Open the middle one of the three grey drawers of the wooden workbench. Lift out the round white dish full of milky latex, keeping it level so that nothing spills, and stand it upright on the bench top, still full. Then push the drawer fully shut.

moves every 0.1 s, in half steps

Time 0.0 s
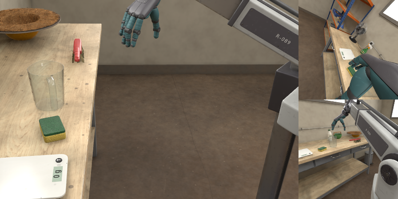C529 R501596512500600500435500424093t515490622i521603619m504605623r487605619l472601598e538557528

R499500498
R494508500499502502500t500504500i500497501m500496500r500496500l500498501
R486518505496504507500t500507500i500494502m500493500r500493500l500495503
R472538511492506514500t500510500i500491503m500490500r500490500l500493504
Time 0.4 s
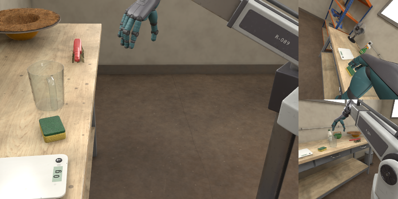C529 R499599513496600498434496425089t515496622i521599621m504600623r488600620l472598600e538559529

R460558516488510522500t500510500i500490503m500489500r500490500l500493503
R457576519484514527500t500511500i500490502m500489500r500490500l501493503
R461584520483516531500t500511500i500490501m500489500r500490500l501493503
R470588519483516533500t500504500i500498500m500499500r500495500
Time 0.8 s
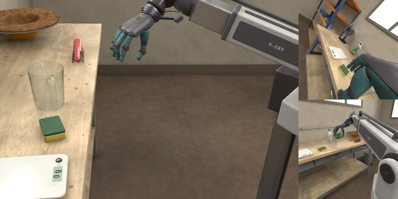C529 R490615517476596487430474434062t515509622i521586623m504586623r488587620l472589604e540577535

R479592517483518533500t501514499i500492501m500497500r500495500l500495502
R489594516483520533500t500497500i500497500m500497500r500499500l500499500
R496596513485520531500t500498500i500497500r500498500l500498501
R505596512485520531500t500498500i500501499
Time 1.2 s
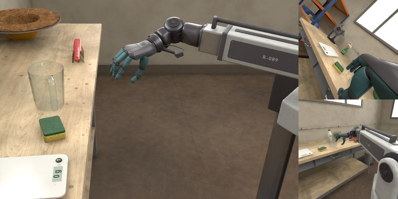C529 R487635520453586481431450448058t515510622i521582623m504584623r488584620l472586605e549603537

R512598510485520531500t500502500m500499500
R514600508485520531500t500510499i500498500m500496499
R512602510486520529500t500501500i500499500m500499500
R512602508486522527500
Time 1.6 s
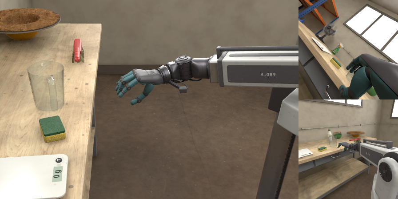C529 R489656522432571480438430465051t515515622i521582623m504582623r488584620l472585606e560630536

R511604505486524527500i500501500
R499604502487526523500
R479606500487526517500
R457596497488524505500
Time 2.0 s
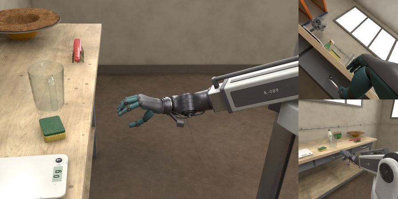C529 R487678523419557487445418484054t515513622i521583623m504582623r488584620l472585606e563657530

R438580493491522493500
R438556491493518488500
R450530492497512489500
R470510496498506491500
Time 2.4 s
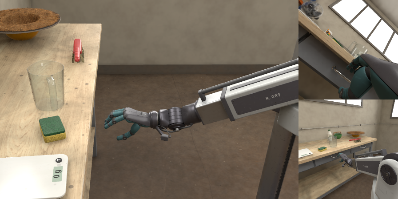C529 R475689522422562493438422494055t515513622i521583623m504582623r488584620l472585606e553667525

hold
R499498498
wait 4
R499498498
hold
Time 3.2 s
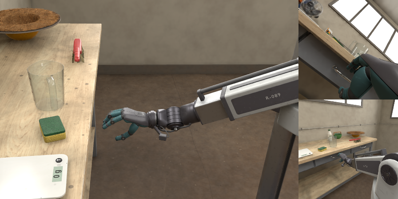C529 R475688522423563493437423495055t515513622i521583623m504582623r488584620l472585606e551666524

hold
R496500499
R486504498501500502500
R473510499
R457518498499502504500
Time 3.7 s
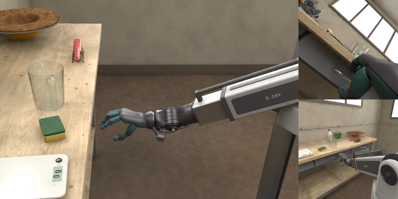C529 R472689522422562493438422494055t515513622i521583623m504582623r488584620l472585606e549668524

R445522497499502504500
R445524495501500504500
R450520494
R459516497501500498500
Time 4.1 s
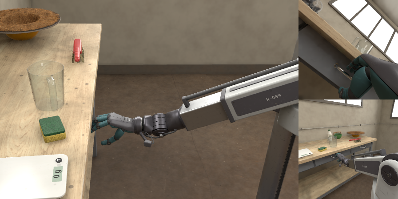C529 R461694522420560494440420495055t515513622i521583623m504582623r488584620l472585606e538674524

R468512497500500492500
R478512496502500486500
R485510496503500482500
R490508497501500480500
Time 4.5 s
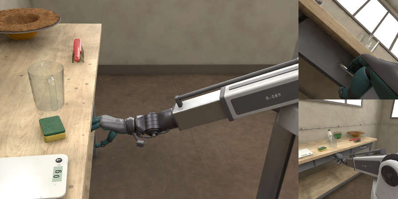C529 R455697521426567494433426494054t515513622i521583623m504582623r488584620l472585606e532673524

R494506498501500480500
R499506498502500478500
R501506498502500478500
R501504498501500482500
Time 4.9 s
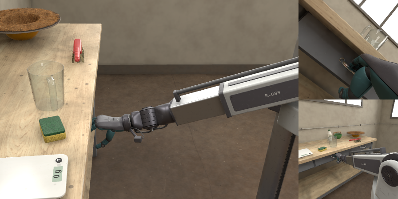C529 R455699521438578495422438493055t515513622i521583623m504582623r488584620l472585606e530667524

R502504499502500486500
R506500500
R513498499501500496500
R522498502i500497500
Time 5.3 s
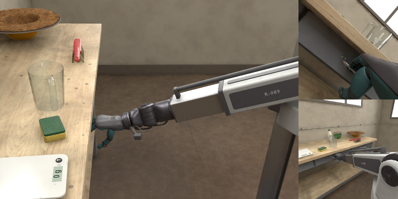C529 R457699521443582495418443493056t515513622i521587623m504582623r488584620l472585605e530664524

R532498503501498498500
R546500505501494498500i499491501l500497501
R562500507500490500500i499486502r500497500
R580498510499486502500i500481502m500495499r500494500
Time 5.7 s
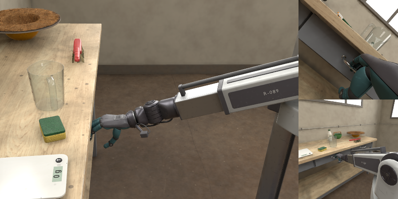C529 R463699522446584493417445489064t515513622i521596621m504587623r487588620l472589604e536662526

R592498513499484502500i500477502m500494499r500493500l500493502
R596500514499484502500i500475501m500494499r500495499l499493502
R598502513499482502500i499475501r500496499
R598502515500482500500i499474500
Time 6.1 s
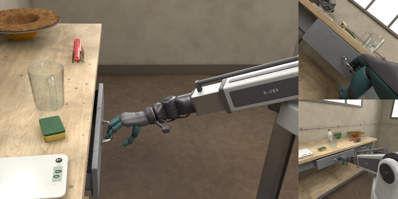C529 R482699525447584487419445479059t515513622i521592622m504582622r487581619l472583606e551661532

R596502514498482499500i499473499r500501500
R589502514498482499500i500471499r500503501l500499500
R579504514500484500500i500471499l500501500
R565504512500486500500i499471498m500502501l500503499
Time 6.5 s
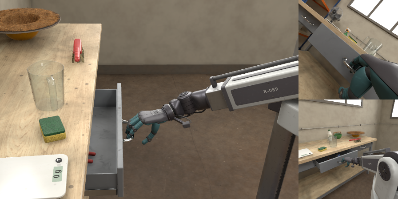C529 R499699527449584480422446470056t515513622i522588622m504580622r487583620l472581607e565660538

R552504508500490500500i499470498
R538504506500492500500i499470498
R526504505i499469497m500501500l500501500
R515506504
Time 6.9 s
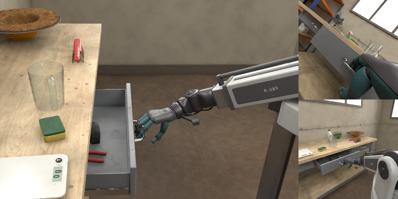C529 R507698528451584478423446466056t515513622i522585623m504582623r487583620l472584606e570659541

Ri498470497
Ri498470496
Ri498469496
hold
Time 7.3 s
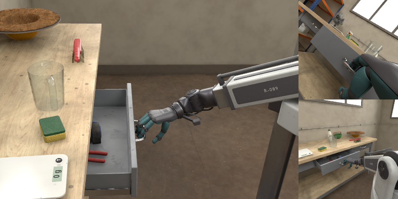C529 R507698528451584477423446466056t515513622i521584623m504583623r487583620l472584606e570659541

Ri499469496
hold
Ri499468496
hold
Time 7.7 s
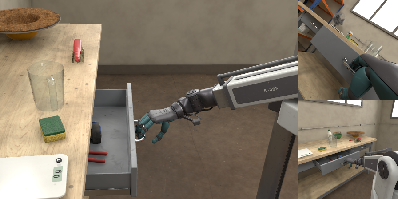C529 R507698528451584477423446466056t515513622i521584623m504583623r487583620l472584606e570659541

hold
hold
hold
R505504504t500499500i500469496m500501500l500501500
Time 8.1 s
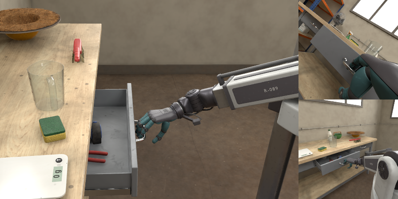C529 R507698528451584477423446466055t515513622i520583623m504583623r487583620l472584606e570659541

R509492505t500496500i500473498m500504500r500504500l500504499
R511474505t500492500i500478499m500507500r500508500l500507498
R512448510t500490500i500485500m500510500r500510500l500508497
R511426513502498501500t500489500i501493500m500511500r500510500l500508497
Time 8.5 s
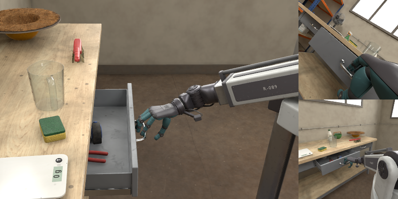C529 R508693529451584478423446466062t515505622i520574624m504590623r487591620l472591604e572654541

R501416525507496491500t500489500i501506500m500511500r500507500l500508496
R485418537509496482500t500489500i501526498m500511500r500509500l500508496
R472426548511496474500t500492500i500526497m500508500r500509500
R465438559514494471500i500521496
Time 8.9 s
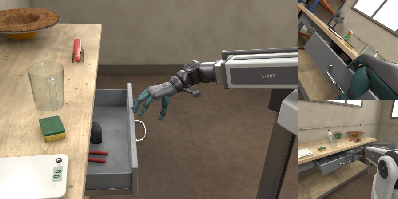C529 R507676537463591482418458461091t515492622i521592622m504604623r487603620l472600599e567636547

R460456570517494467500i500511497
R459474580517494467500i500506498
R458488590517494467500
R459496597517496467500
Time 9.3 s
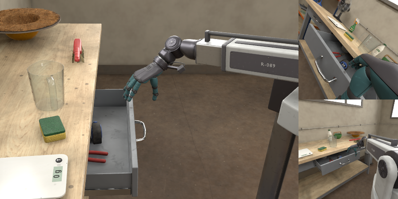C529 R499670555486599492413484453093t515490622i521603619m504605623r487605620l472601599e549622561

R460498599515502475500
R463500596511506482500
R472506577505508491500
R482516557502510499500
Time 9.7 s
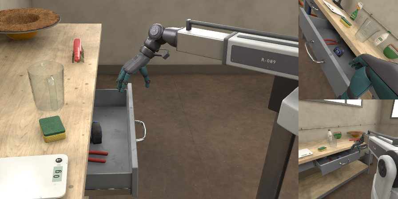C529 R492670575501600500411500455093t515490622i521604619m504605623r487605620l472601599e535619576

R494534529
R503550513502504501500
R506550502
R507540498
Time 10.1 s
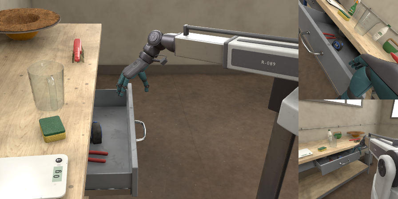C529 R492679580501600500409501458093t515490622i521604619m504605623r487605620l472601599e535627579

R509522498
R515508500
R521498500
R525498499
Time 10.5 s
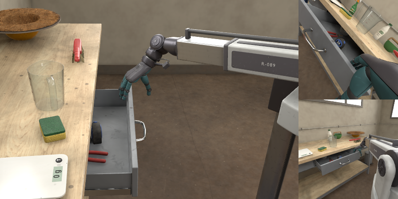C529 R495682580500600500409500458093t515490622i521604619m504605623r487605620l472601599e538629579

R534498499
R546498500
R562498502i502490504
R578498503i503485507
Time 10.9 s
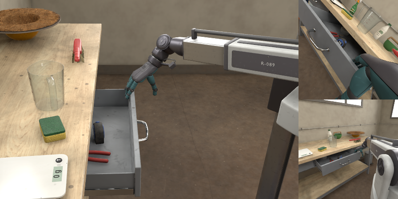C529 R502682581501600500409501459093t515490622i518616613m503607623r487606619l472601599e545629579

R590498504i503481508m501498500r500500499
R596498506i504479509
R600500505i504477509m501498500r500500499
R600502505i504476509r501500500
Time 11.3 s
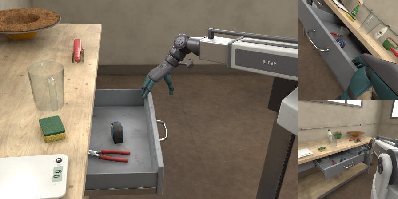C529 R520682582500600500409500460093t515490622i519612615m504605623r487606619l472601599e562628579

R600504505i504475508
R596504506i504476507m500501500r500499500
R588504506i503477506
R576504502i503476506
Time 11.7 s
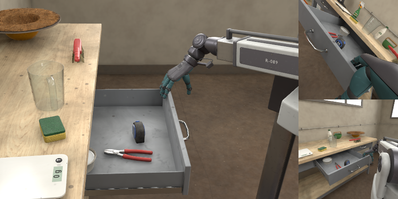C529 R538681583499600500409499459093t515490622i521607618m504605623r488605619l472601599e578628579

R562504502i502477506
R549504501i502477505
R539504500
R531506500
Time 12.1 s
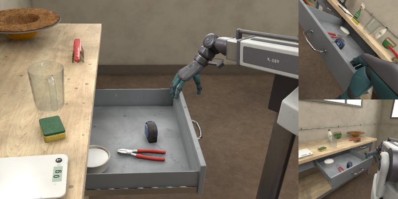C529 R548681584499600500409499459093t515490622i522602620m504605623r488605619l472601599e586627579

R525506501i501481504
R525504501
R521504500i502475506
Ri503472507
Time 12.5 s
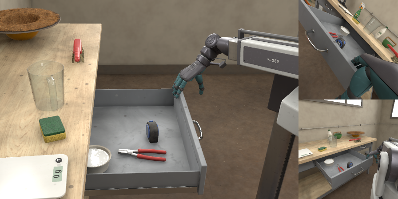C529 R550682584500600500408500460093t515490622i520610616m504605623r488605619l472601599e588627578

hold
hold
hold
hold
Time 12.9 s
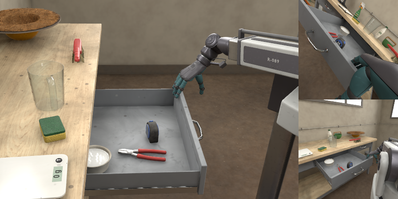C529 R550681584500600500408500460093t515490622i520610616m504605623r488605619l472601599e588627578

hold
Ri504470508
hold
hold
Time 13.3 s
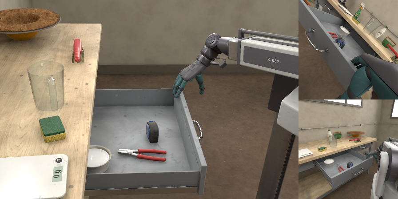C529 R550681584500600500408500460093t515490622i521610616m504605623r488605619l472601599e588627578

hold
hold
hold
Ri504470508
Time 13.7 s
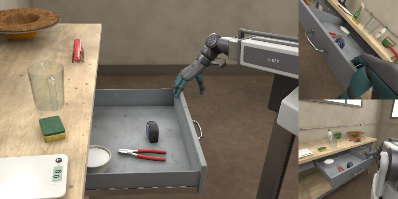C529 R550681584500600500408500460093t515490622i521610616m504605623r488605619l472601599e588627578

hold
R513504499
R501496498
R487486494501496498500i504470507
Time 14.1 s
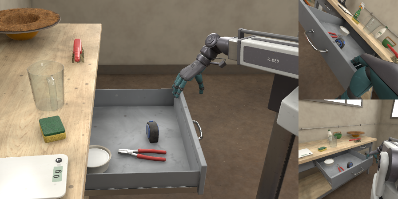C529 R549681584500600500408500460093t515490622i522606618m504605623r488605619l472601599e587627578

R475478487501504498500
R463474475499512498500
R449468461497522495500i501489502
R439468452495532495500i499504500
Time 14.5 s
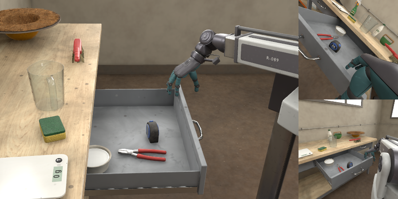C529 R541675580503600498405502469088t515490622i525581624m504605623r487605619l472601599e581622573

R435472449493536494500i497518497
R436474447493538496500i496519496
R436480445490538497500i497514496
R437488443490538499500
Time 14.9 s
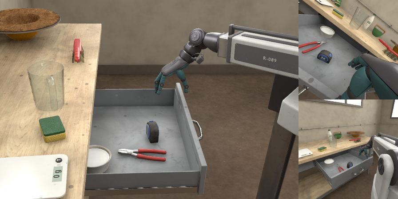C529 R528670568506599491400506496093t515490622i522601620m504605623r487605619l472601599e571618561

R439496442489538501500
R440502438489536503500
R442508438488536505500
R442510438488538505500
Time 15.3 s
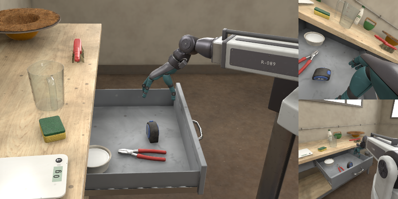C529 R515671556501598482403505523093t515490622i521603619m504605623r487605619l472601599e563619548

R445512437488538507500
R445514435488538507500
R447514436490538506500
R447514436492538506500
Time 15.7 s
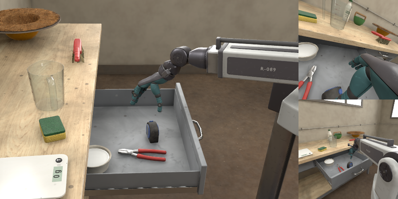C529 R503673542491596475413505549093t515490622i521603619m504605623r487605619l472601599e556622534

R450514434492538506500
R450514434495538505500
R450514434495540505500
R450514434495540505500
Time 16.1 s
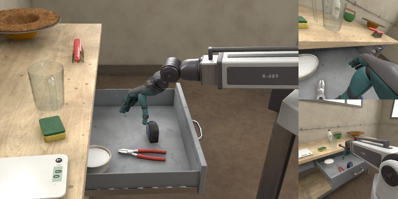C529 R492676529481595475430505571093t515490622i521603619m504605623r487605619l472601599e548625518

R452514435495540503500
R452512435497538503500
R452512435497538503500
R452514435495540503500
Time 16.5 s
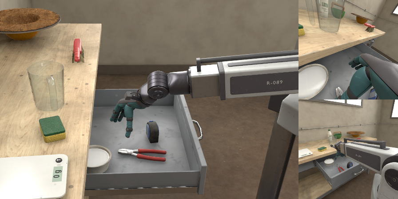C529 R481679515472594479452505588093t515490622i521603619m504605623r487605619l472601599e536628501

R452514433495540505500
R452514433496538505500
R453512437497536503500
R459512445496534501500
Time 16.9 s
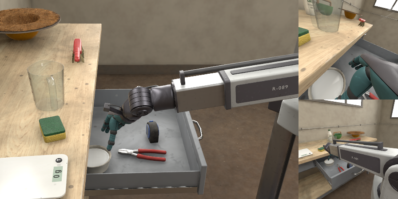C529 R471682502464592486479507597093t515490622i521603619m504605623r487605619l472601599e523632484

R468508458496524501500
R479506471498516501500
R491502487
hold
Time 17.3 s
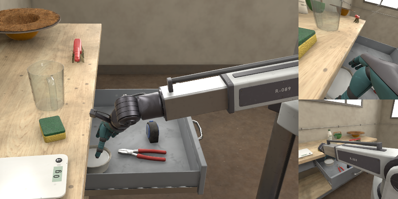C529 R466683496462592489492509599093t515490622i521603619m504605623r487605619l472601599e516633477

hold
hold
R499500498
Rt500495499i500506498m500502499r500501500
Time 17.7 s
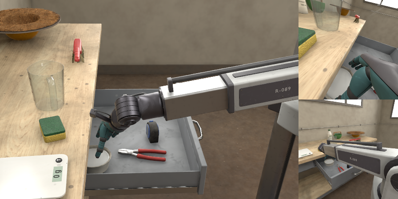C529 R466683496462592489492509599093t515490622i521603619m504605623r487605619l472601599e516633477

Rt500486496i500515492m500510495r500507497l499503498
Rt500478489i500521486m500519487r500516491l498509494
Rt501479485i500518485m500520485r500521485l497516487
Rt499487488i500511489m500516486r500519484l498516485
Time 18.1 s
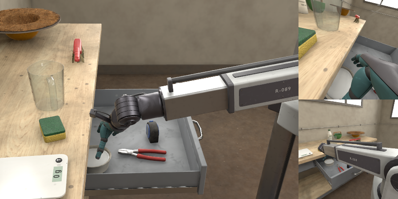C529 R466683495462592489492509599093t516470613i521624606m504623611r487621610l470610592e516633477

Rt499493492i500506493r500511490l498513485
Rt499498496i500503496r500505495
Rr500502498l499504495
R498502499
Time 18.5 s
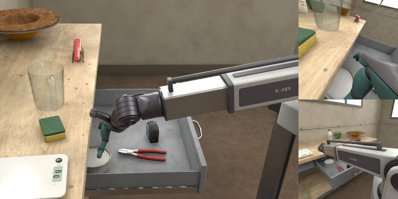C529 R466683495462592489492509599093t515463605i521630599m504632603r487632600l468623577e516633477

R490514497500502500500
R482526497499506502500
R474538495501508502500
R472546494501506502500
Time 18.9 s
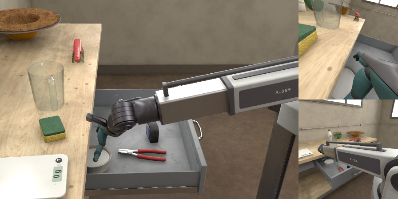C529 R463688495460591490495509600093t514464605i521630599m504632603r487633599l468624577e512637476

R474544495499504502500
R476536496
R481532495
R485524494
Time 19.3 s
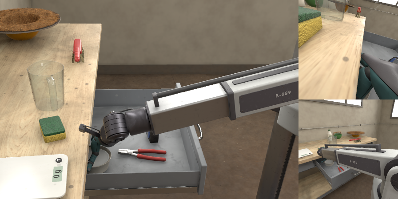C529 R458697494460591491497509600093t514464605i521630599m504632603r487633599l468624577e507645475

R493512496
R498504499
hold
hold
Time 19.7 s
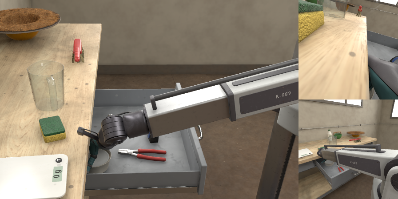C529 R457698494460591491497509600093t514464605i521630599m504632603r487633599l468624577e506646474

Rt501502501i500498502m500497502r500497502l501498503
Rt501506504i500495506m500494506r500494506l502496506
Rt501508506i500492508m500491508r500491508l502493508
Rt500508508i500490509m500490509r500490509l502492509
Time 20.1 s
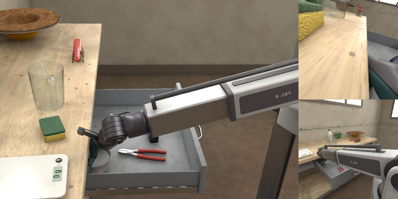C529 R457698494460591490497509600093t515469609i521625604m504626609r487627605l470620583e506646474

Rt500511508i500489508m500489508r500489508l502491509
Rt500511506i500489507m500489507r500498501l501492507
Rt500510505i500489507m500489507r500503498l501492507
Rt500501502i500499500m500495503l500495504
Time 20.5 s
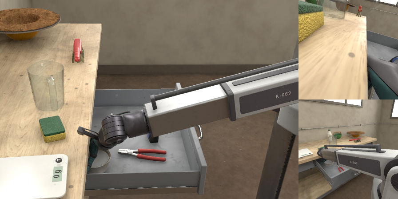C529 R457698494459591490497509600093t516477616i522615613m504614618r487622609l472609593e506646475

Rt499501500i499497501m500500499r500499501
Rt499501499i499497500l500499500
Rt499504502i500494503m500498501r500497502
Rt500508503i500494503m500496502r500497502
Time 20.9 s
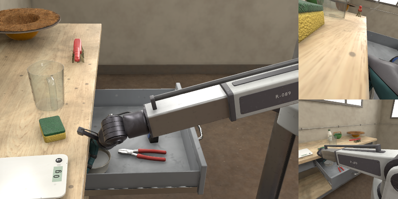C529 R457698494460591491497509600093t515479617i521611614m504613618r487621610l472606595e506646474

Rt500510503m500495502l500500501
Rt501512504i499494503m500496502r500498501
Rt500512503i499492503m500496501r500498501
Rt500513504i499491504m500496502r500498501l500497502
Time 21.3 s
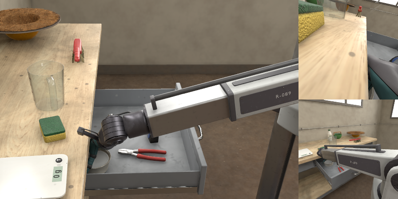C529 R457698494460591491497509600093t516481617i522611615m504609620r487618612l472607595e506646474

Ri500494503m500486502r500491505
Rm499484502r499485506
Rt499513504m499486502r498485505
Rt498515504m500489502r496484505
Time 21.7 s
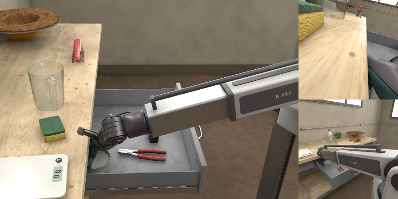C529 R457698494460591491497508600093t518480617i522610616m504604621r486608616l472604597e506646474

Rt496515504m500491502r494484504
Rt495515504r494483503
Rt493515503m501492501r495483503
Rt493514503i501495503r497483502
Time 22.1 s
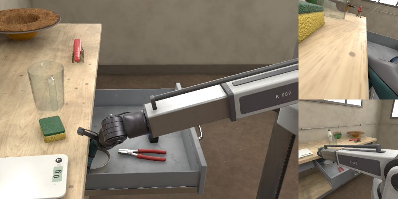C529 R457698494460591491497508600093t519480618i522610616m503605621r479601618l469603597e506646474

Rt492514503i501494503m502491501r500484502
Rt491513503i500493503
hold
hold
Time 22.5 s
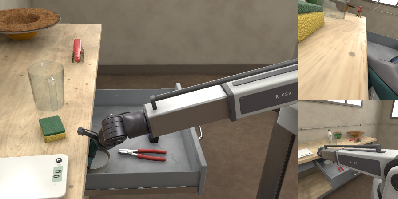C529 R457698494459591491497508600093t518480618i523610616m504604621r478599618l468603597e506646474

hold
hold
hold
hold
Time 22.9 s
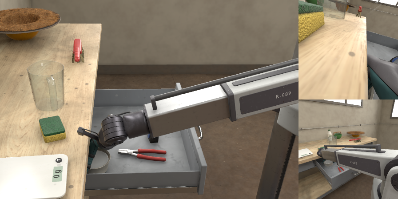C529 R457698494459591491497508600093t518479618i523610616m504604621r478599618l468603597e506646474

hold
hold
R502498499
R507494498
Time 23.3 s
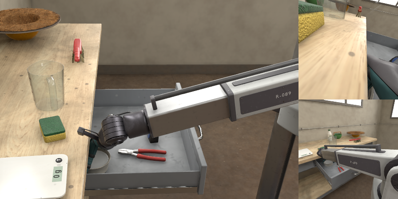C529 R457698494459591491497508600093t518479618i523610616m504604621r478599618l468603597e506646474

R515488500
R520486501
R527488501
R527490499
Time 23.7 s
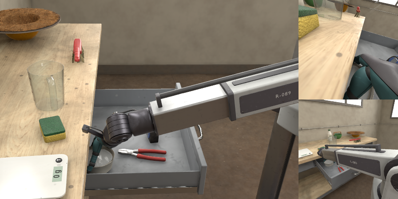C529 R461696494459591491497509600093t518479618i523610616m504604621r478599618l468603597e510644475

R523492500
R516494500
hold
hold
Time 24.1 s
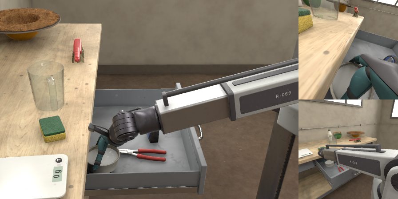C529 R465695495459591490497509600093t518479618i523610616m504604621r478599618l468603597e514643475

hold
hold
hold
hold
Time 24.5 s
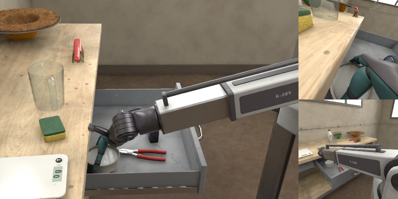C529 R465695495459591491497509600093t518479618i523610616m504604621r478599618l468603597e514643475

hold
hold
R503494503
R508488508
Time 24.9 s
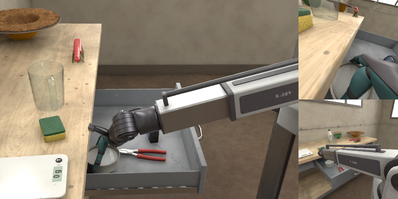C529 R465695495459591491497509600093t518479618i523610616m504604621r478599618l468603597e514643475

R517480515
R523472521500498500500
R527464530501494498500
R531456538501490498500
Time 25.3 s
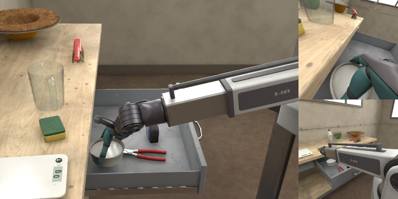C529 R470690500460591490495509599093t518479618i523610616m504604621r478599618l468603597e519638480

R529450543500486500500
R523444546500484500500
R515442550500482500500
R505438549500478500500
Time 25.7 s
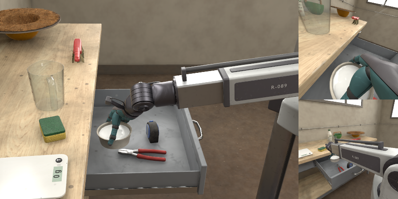C529 R475678510462591485483509598093t518479618i523610616m504604621r478599618l468603597e527628491

R498438551502476501500
R489436553502474501500
R485436554500474500500
R483438553500474500500
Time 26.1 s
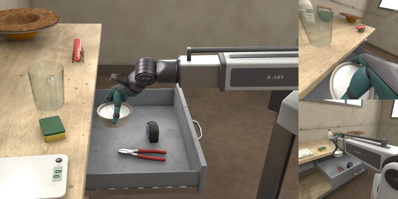C529 R473665521465591478465509593093t518479618i523610616m504604621r478599618l468603597e528617505

R476440556500474500500
R470446556500472500500
R460456555500472500500
R452466553501472502500
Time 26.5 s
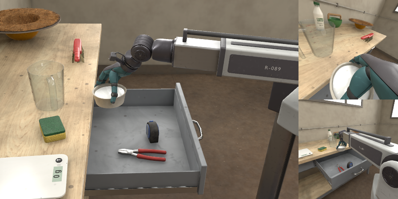C529 R467654533471591471447510584093t518479618i523610616m504604621r478599618l468603597e524608520

R442476550501472502500
R437486549500472500500
R433492548500472500500
R431496547500474500500
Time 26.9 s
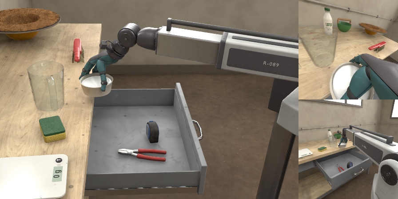C529 R454651544477591465430509571093t518479618i523610616m504604621r478599618l468603597e511605536

R431496547502474501500
R431496545502474501500
R436496543500476500500
R442498536500480500500
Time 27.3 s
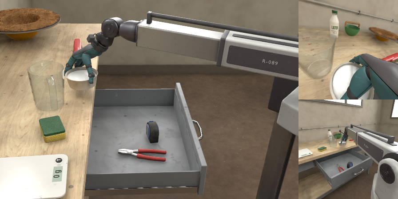C529 R440650554484591462418509556093t518479618i523610616m504604621r478599618l468603597e496605551

R455504529499484502500
R466510520501488502500
R480516511502492501500
R490520506500496500500
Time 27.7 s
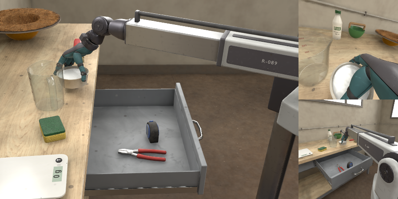C529 R432653559488591460413509548093t518479618i523610616m504604621r478599618l468603597e487607559

R496522501
R499522498
R501520496
R502516499
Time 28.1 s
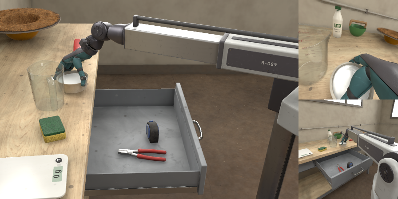C529 R431658559488591460412509547093t518479618i523610616m504604621r478599618l468603597e487612559

R501510498502500501500
R501504498
hold
hold
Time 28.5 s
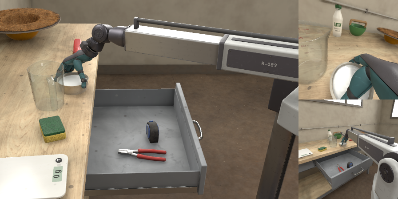C529 R432660559487591460412508547093t518479618i523610616m504604621r478599618l468603597e487613559

R499502498
hold
hold
hold
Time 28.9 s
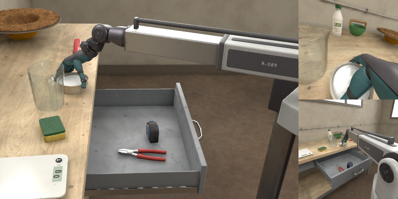C529 R431660559487591461412508547093t518479618i523610616m504604621r478599618l468603597e487614559

hold
hold
hold
hold
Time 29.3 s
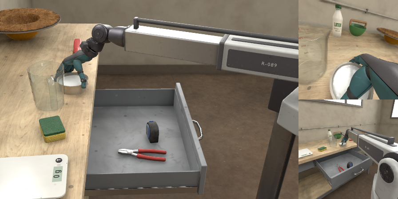C529 R431660559487591461412508547093t518479618i523610616m504604621r478599618l468603597e487614559

hold
hold
hold
hold
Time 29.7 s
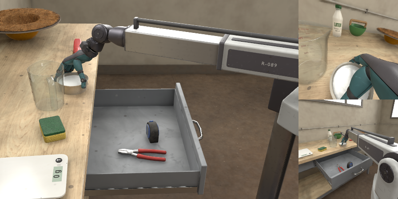C529 R431660559487591461412508547093t518479618i523610616m504604621r478599618l468603597e487614559

R501502496t495509503i499496502m501495501r500491502l502500500
Rt499502500i500499500m500499500r500498500l501500500
Rt500500499i500500499m500501500r500501500l500501500
Rt500500499l501501499
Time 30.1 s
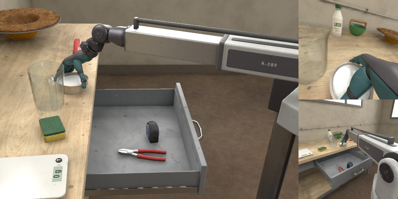C529 R431660559487591461412508547093t519478617i524612616m504605621r478601617l467604597e487614559

Rt499499499i500501499m500501500l501501499
Rt501499499i500502499r499500500
Rt498497497i499503497m500503500r499502500l501503497
Rt496496497i498504496m500508498r502506501l502504497
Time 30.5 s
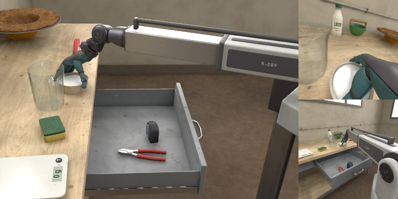C529 R432660559487591461412508547093t519476616i523614614m504607621r478603617l467605596e487614559

Rt495493496i498508493m500513494r503509498l503506495
Rt497493491m500513491r506514493l503507494
Rt499494490i499507494m500511491r505517488l500509492
Rt501496494m500507493l500510490
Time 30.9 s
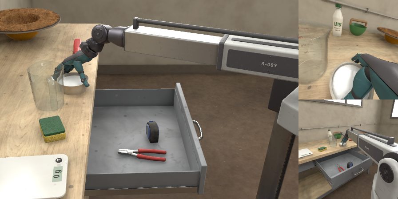C529 R432660559488591460412509547093t512468608i521623607m503622612r484620611l469614589e487614559

Rt503496496r503507494l500506493
Rt504495495i500500499
Rt503497498
Rt502499499r501500500
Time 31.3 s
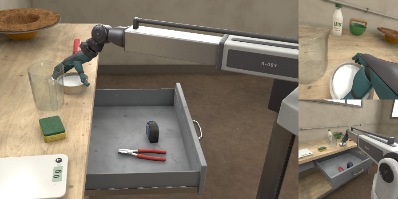C529 R431660559488591460412509547093t514466607i521624604m503626608r487627605l469620582e487614559

Rt501501500l501499501
Rt500502501l500500501
Rt500502501
hold
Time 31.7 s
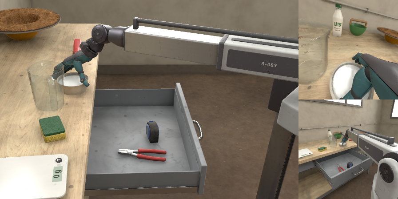C529 R432660559488591460412509547093t514468608i521624604m503626608r487627605l469620583e487614559

hold
Rt501500500
R501500496
hold
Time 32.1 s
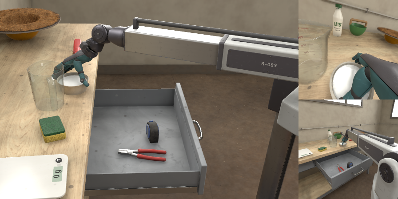C529 R432660559488591460412509547093t515468608i521624604m503626608r487627605l469620583e487614559

hold
hold
hold
R501484502t500496498i500503498m501503498r500503497l500502497
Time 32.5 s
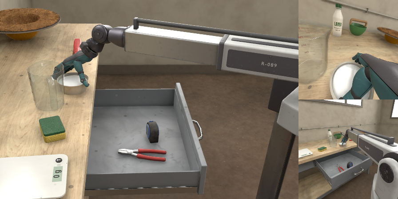C529 R432660559488591460412509547093t515468608i521624604m503626608r487627605l469620583e487614559

R503466511t500496497
R507450519t500497498r500502498
R513442522502498501500i500501499m500501499l500501499
R521448520505492504500
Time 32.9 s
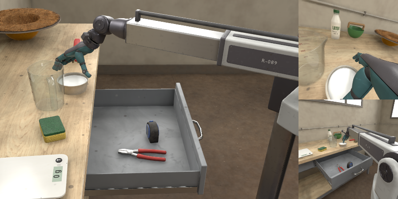C529 R433651563488591461412508547093t515465606i521627602m504629606r487629602l469622580e489606562

R531460515508486508500
R543474510513480514500
R553480511516476517500
R562484509518472517500
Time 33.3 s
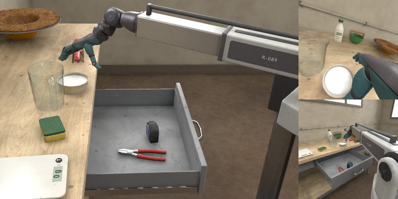C529 R442645567484593467406496535093t515465606i521627602m504629606r487629602l469622580e499602565

R570488509518470517500
R580496512517468513500
R587506514516466509500
R596514512515464506500
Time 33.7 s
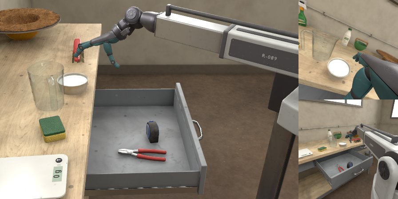C529 R458644570481595475402483511093t515464606i521627602m504629606r487629602l469622580e517604570

R604518514514464502500t500501500
R608522515513464499500
R608526515511464497500
R608528513512466495500
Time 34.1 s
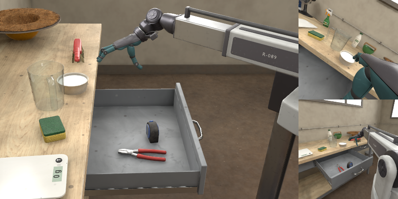C529 R481649574485597481403481483093t514466607i521627602m504629606r487629602l469622580e535607577

R608530513512466495500
R608528513512466495500
R608528515514466495500
R608528515514466495500
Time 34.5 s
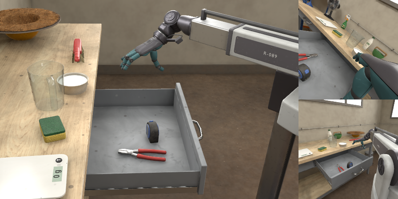C529 R504655577490599487410486458093t514466607i521627602m504629606r487629602l469622580e551610582

R610530516512468495500
R610530516510470494500
R610528516509476496500
R610528514509484496500
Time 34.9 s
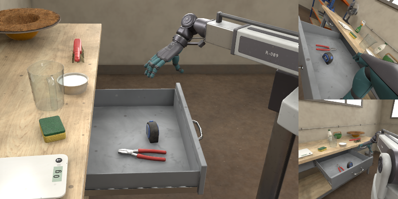C529 R527661582493600494421491440093t514466607i521627602m504629606r487629602l469622580e567613585

R612530514507490496500
R614530517503502497500
R613528519501514498500
R609528518499522498500
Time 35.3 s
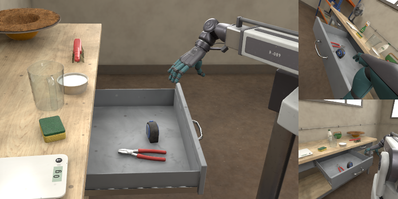C529 R551667586493600497421492440093t514466607i521627602m504629606r487629602l469622580e588618585

R602530516496528499500
R580538512496524499500
R554550507498518499500
R526566505498510501500
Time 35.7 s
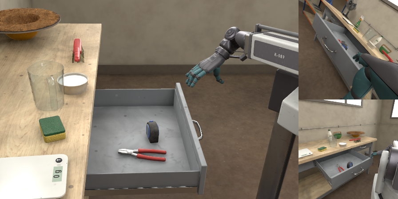C529 R568676588491600496412490454093t514466607i521627602m504629606r487629602l469622580e606625584

R504576501
R496566499499500502500
R497546497499500502500
R498522499
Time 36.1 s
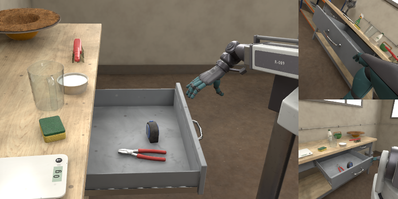C529 R569689589489599494411488455093t514466607i521627602m504629606r487629602l469622580e607637585

hold
R499498498
hold
R499498498t500502502i500498502m500498502r500498502l501498502
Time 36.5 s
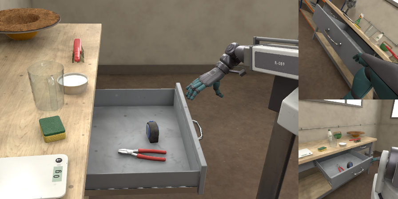C529 R568690589489599494411488455093t514466607i521627602m504629606r487629602l469622580e607637585

R488500499t501506504i500494505m500495505r500495505l501496505
R476502497499500502500t501507507i500491507m500492507r500492507l502493508
R466502497499500504500t500511508i500490508m500490508r500490508l502492508
R456502494498502506500t500511507i500490508m500489508r500489508l501491508
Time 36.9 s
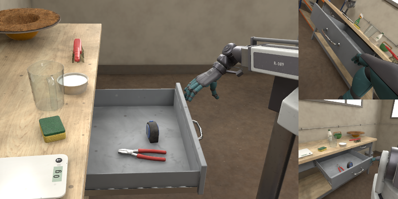C529 R564690588488599494412486455093t515474614i521618609m504621613r487621610l471615588e603638585

R442504492498504508500t500510505i500489507m500489507r500489507l501491508
R426508490497506512500i500489507m500489507r499493505l500493506
R404514486495508511500t500504501i500494504m499495503r497501501l498498502
R390518486494510513500t500503500i500495502m499497502r497502500l497500501
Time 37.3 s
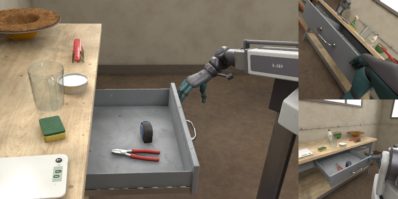C529 R550691586479597492411478460093t515485620i521606618m505605622r490600621l475600599e595642584

R382518484496512513500t500505502
R382518484496512513500t500506501i500494502m499498501
R384516485496512513500t500519502i500489503m500496501
R386516485496512513500t501527502i500486504m500494501
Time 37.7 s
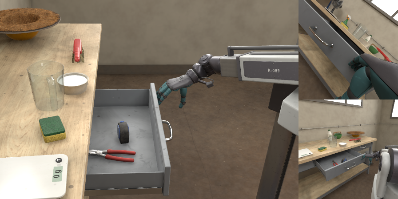C529 R527694583467594491411466468089t515495622i521598620m504600624r490596622l474600599e581648581

R384518485496512515500t500522502i500492502m500497500
R384518485494510515500t500486499i500510497m500507499r497509498
R384518485494510515500t499478499r497512497l498502499
R384518485496510513500m499511499r496514496
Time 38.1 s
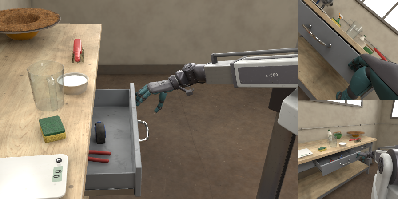C529 R504696580455589491414455477086t515497623i521600620m505596624r490594622l472602598e565655578

R382520484496512513500m499512498r496515496
R382518484496512515500i500503499m499513498r496515495
R384518485496512515500m500513498r496515495l500499500
R386516485496510515500m500513498r495515495
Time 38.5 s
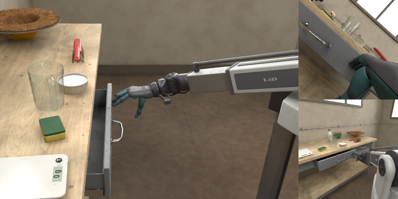C529 R480699577444583493418444486093t515490622i521604619m504601624r488601620l472602598e548664573

R390516484496510513500m500513497
R400514485495510511500r497514494l500499501
R418510488498506508500i500499500m499511497
R438508491499504504500
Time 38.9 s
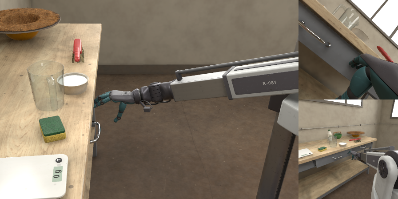C529 R461701574437577495423436493093t515490622i521604619m504606623r485610618l472601599e533671570

R456504494r500507496l500501500
R466502495500500500500r500506497
R470500496m499507498r501503499
R474500497r501501500
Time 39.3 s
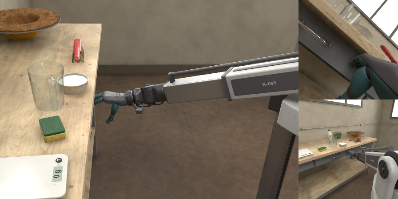C529 R454702574435576495424435494093t515490622i521603619m504608622r485614616l472601599e527672569

Rm499506499r502499501
R490500497m499506499
Rr501500500
Rr501500500
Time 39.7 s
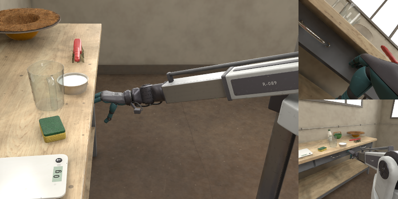C529 R453701574435576495425434495093t515490622i521603619m504605623r486611617l472601599e526672569

R495504496r501499500
R507502498r502499501
R525498499r501495502
R557488503
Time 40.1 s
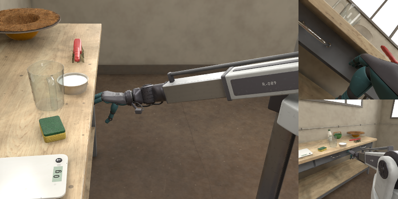C529 R455701574435576495424435494093t515491622i521603619m503611622r488609618l472601599e528672569

R581482506m500496501
R594482505m500493501
R590484504
R569486505
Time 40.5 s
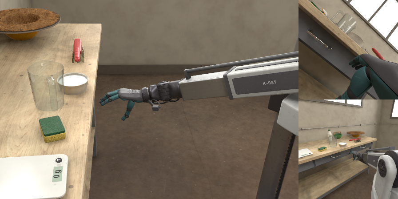C529 R473698575436576495424435494093t515490622i521603619m504606622r488606619l472601599e545668569

R545490502
R523496500
R507498498
hold
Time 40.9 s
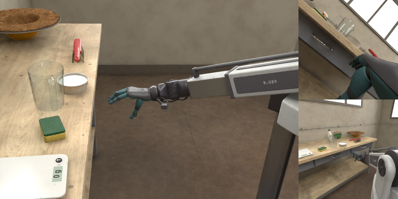C529 R480697576436576495424436494093t515490622i521603619m504606622r488606619l472601599e551666569

hold
hold
hold
hold
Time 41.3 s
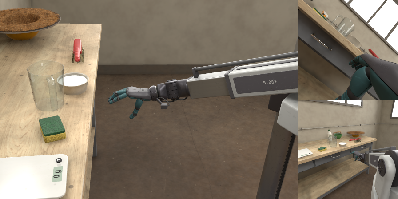C529 R479697576436577495424436494093t515490622i521603619m504606622r488606619l472601599e551666569

hold
hold
hold
hold
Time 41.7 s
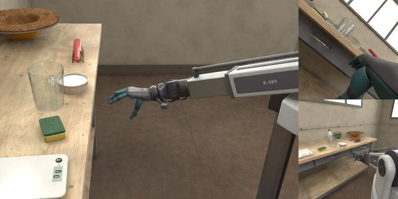C529 R479697576436577495424436494093t515490622i521603619m504606622r488606619l472601599e551666569

hold
hold
hold
hold
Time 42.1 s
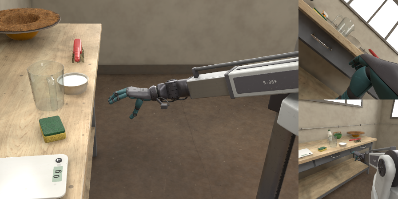C529 R479697576436577495424436494093t515490622i521603619m504606622r488606619l472601599e551666569

done
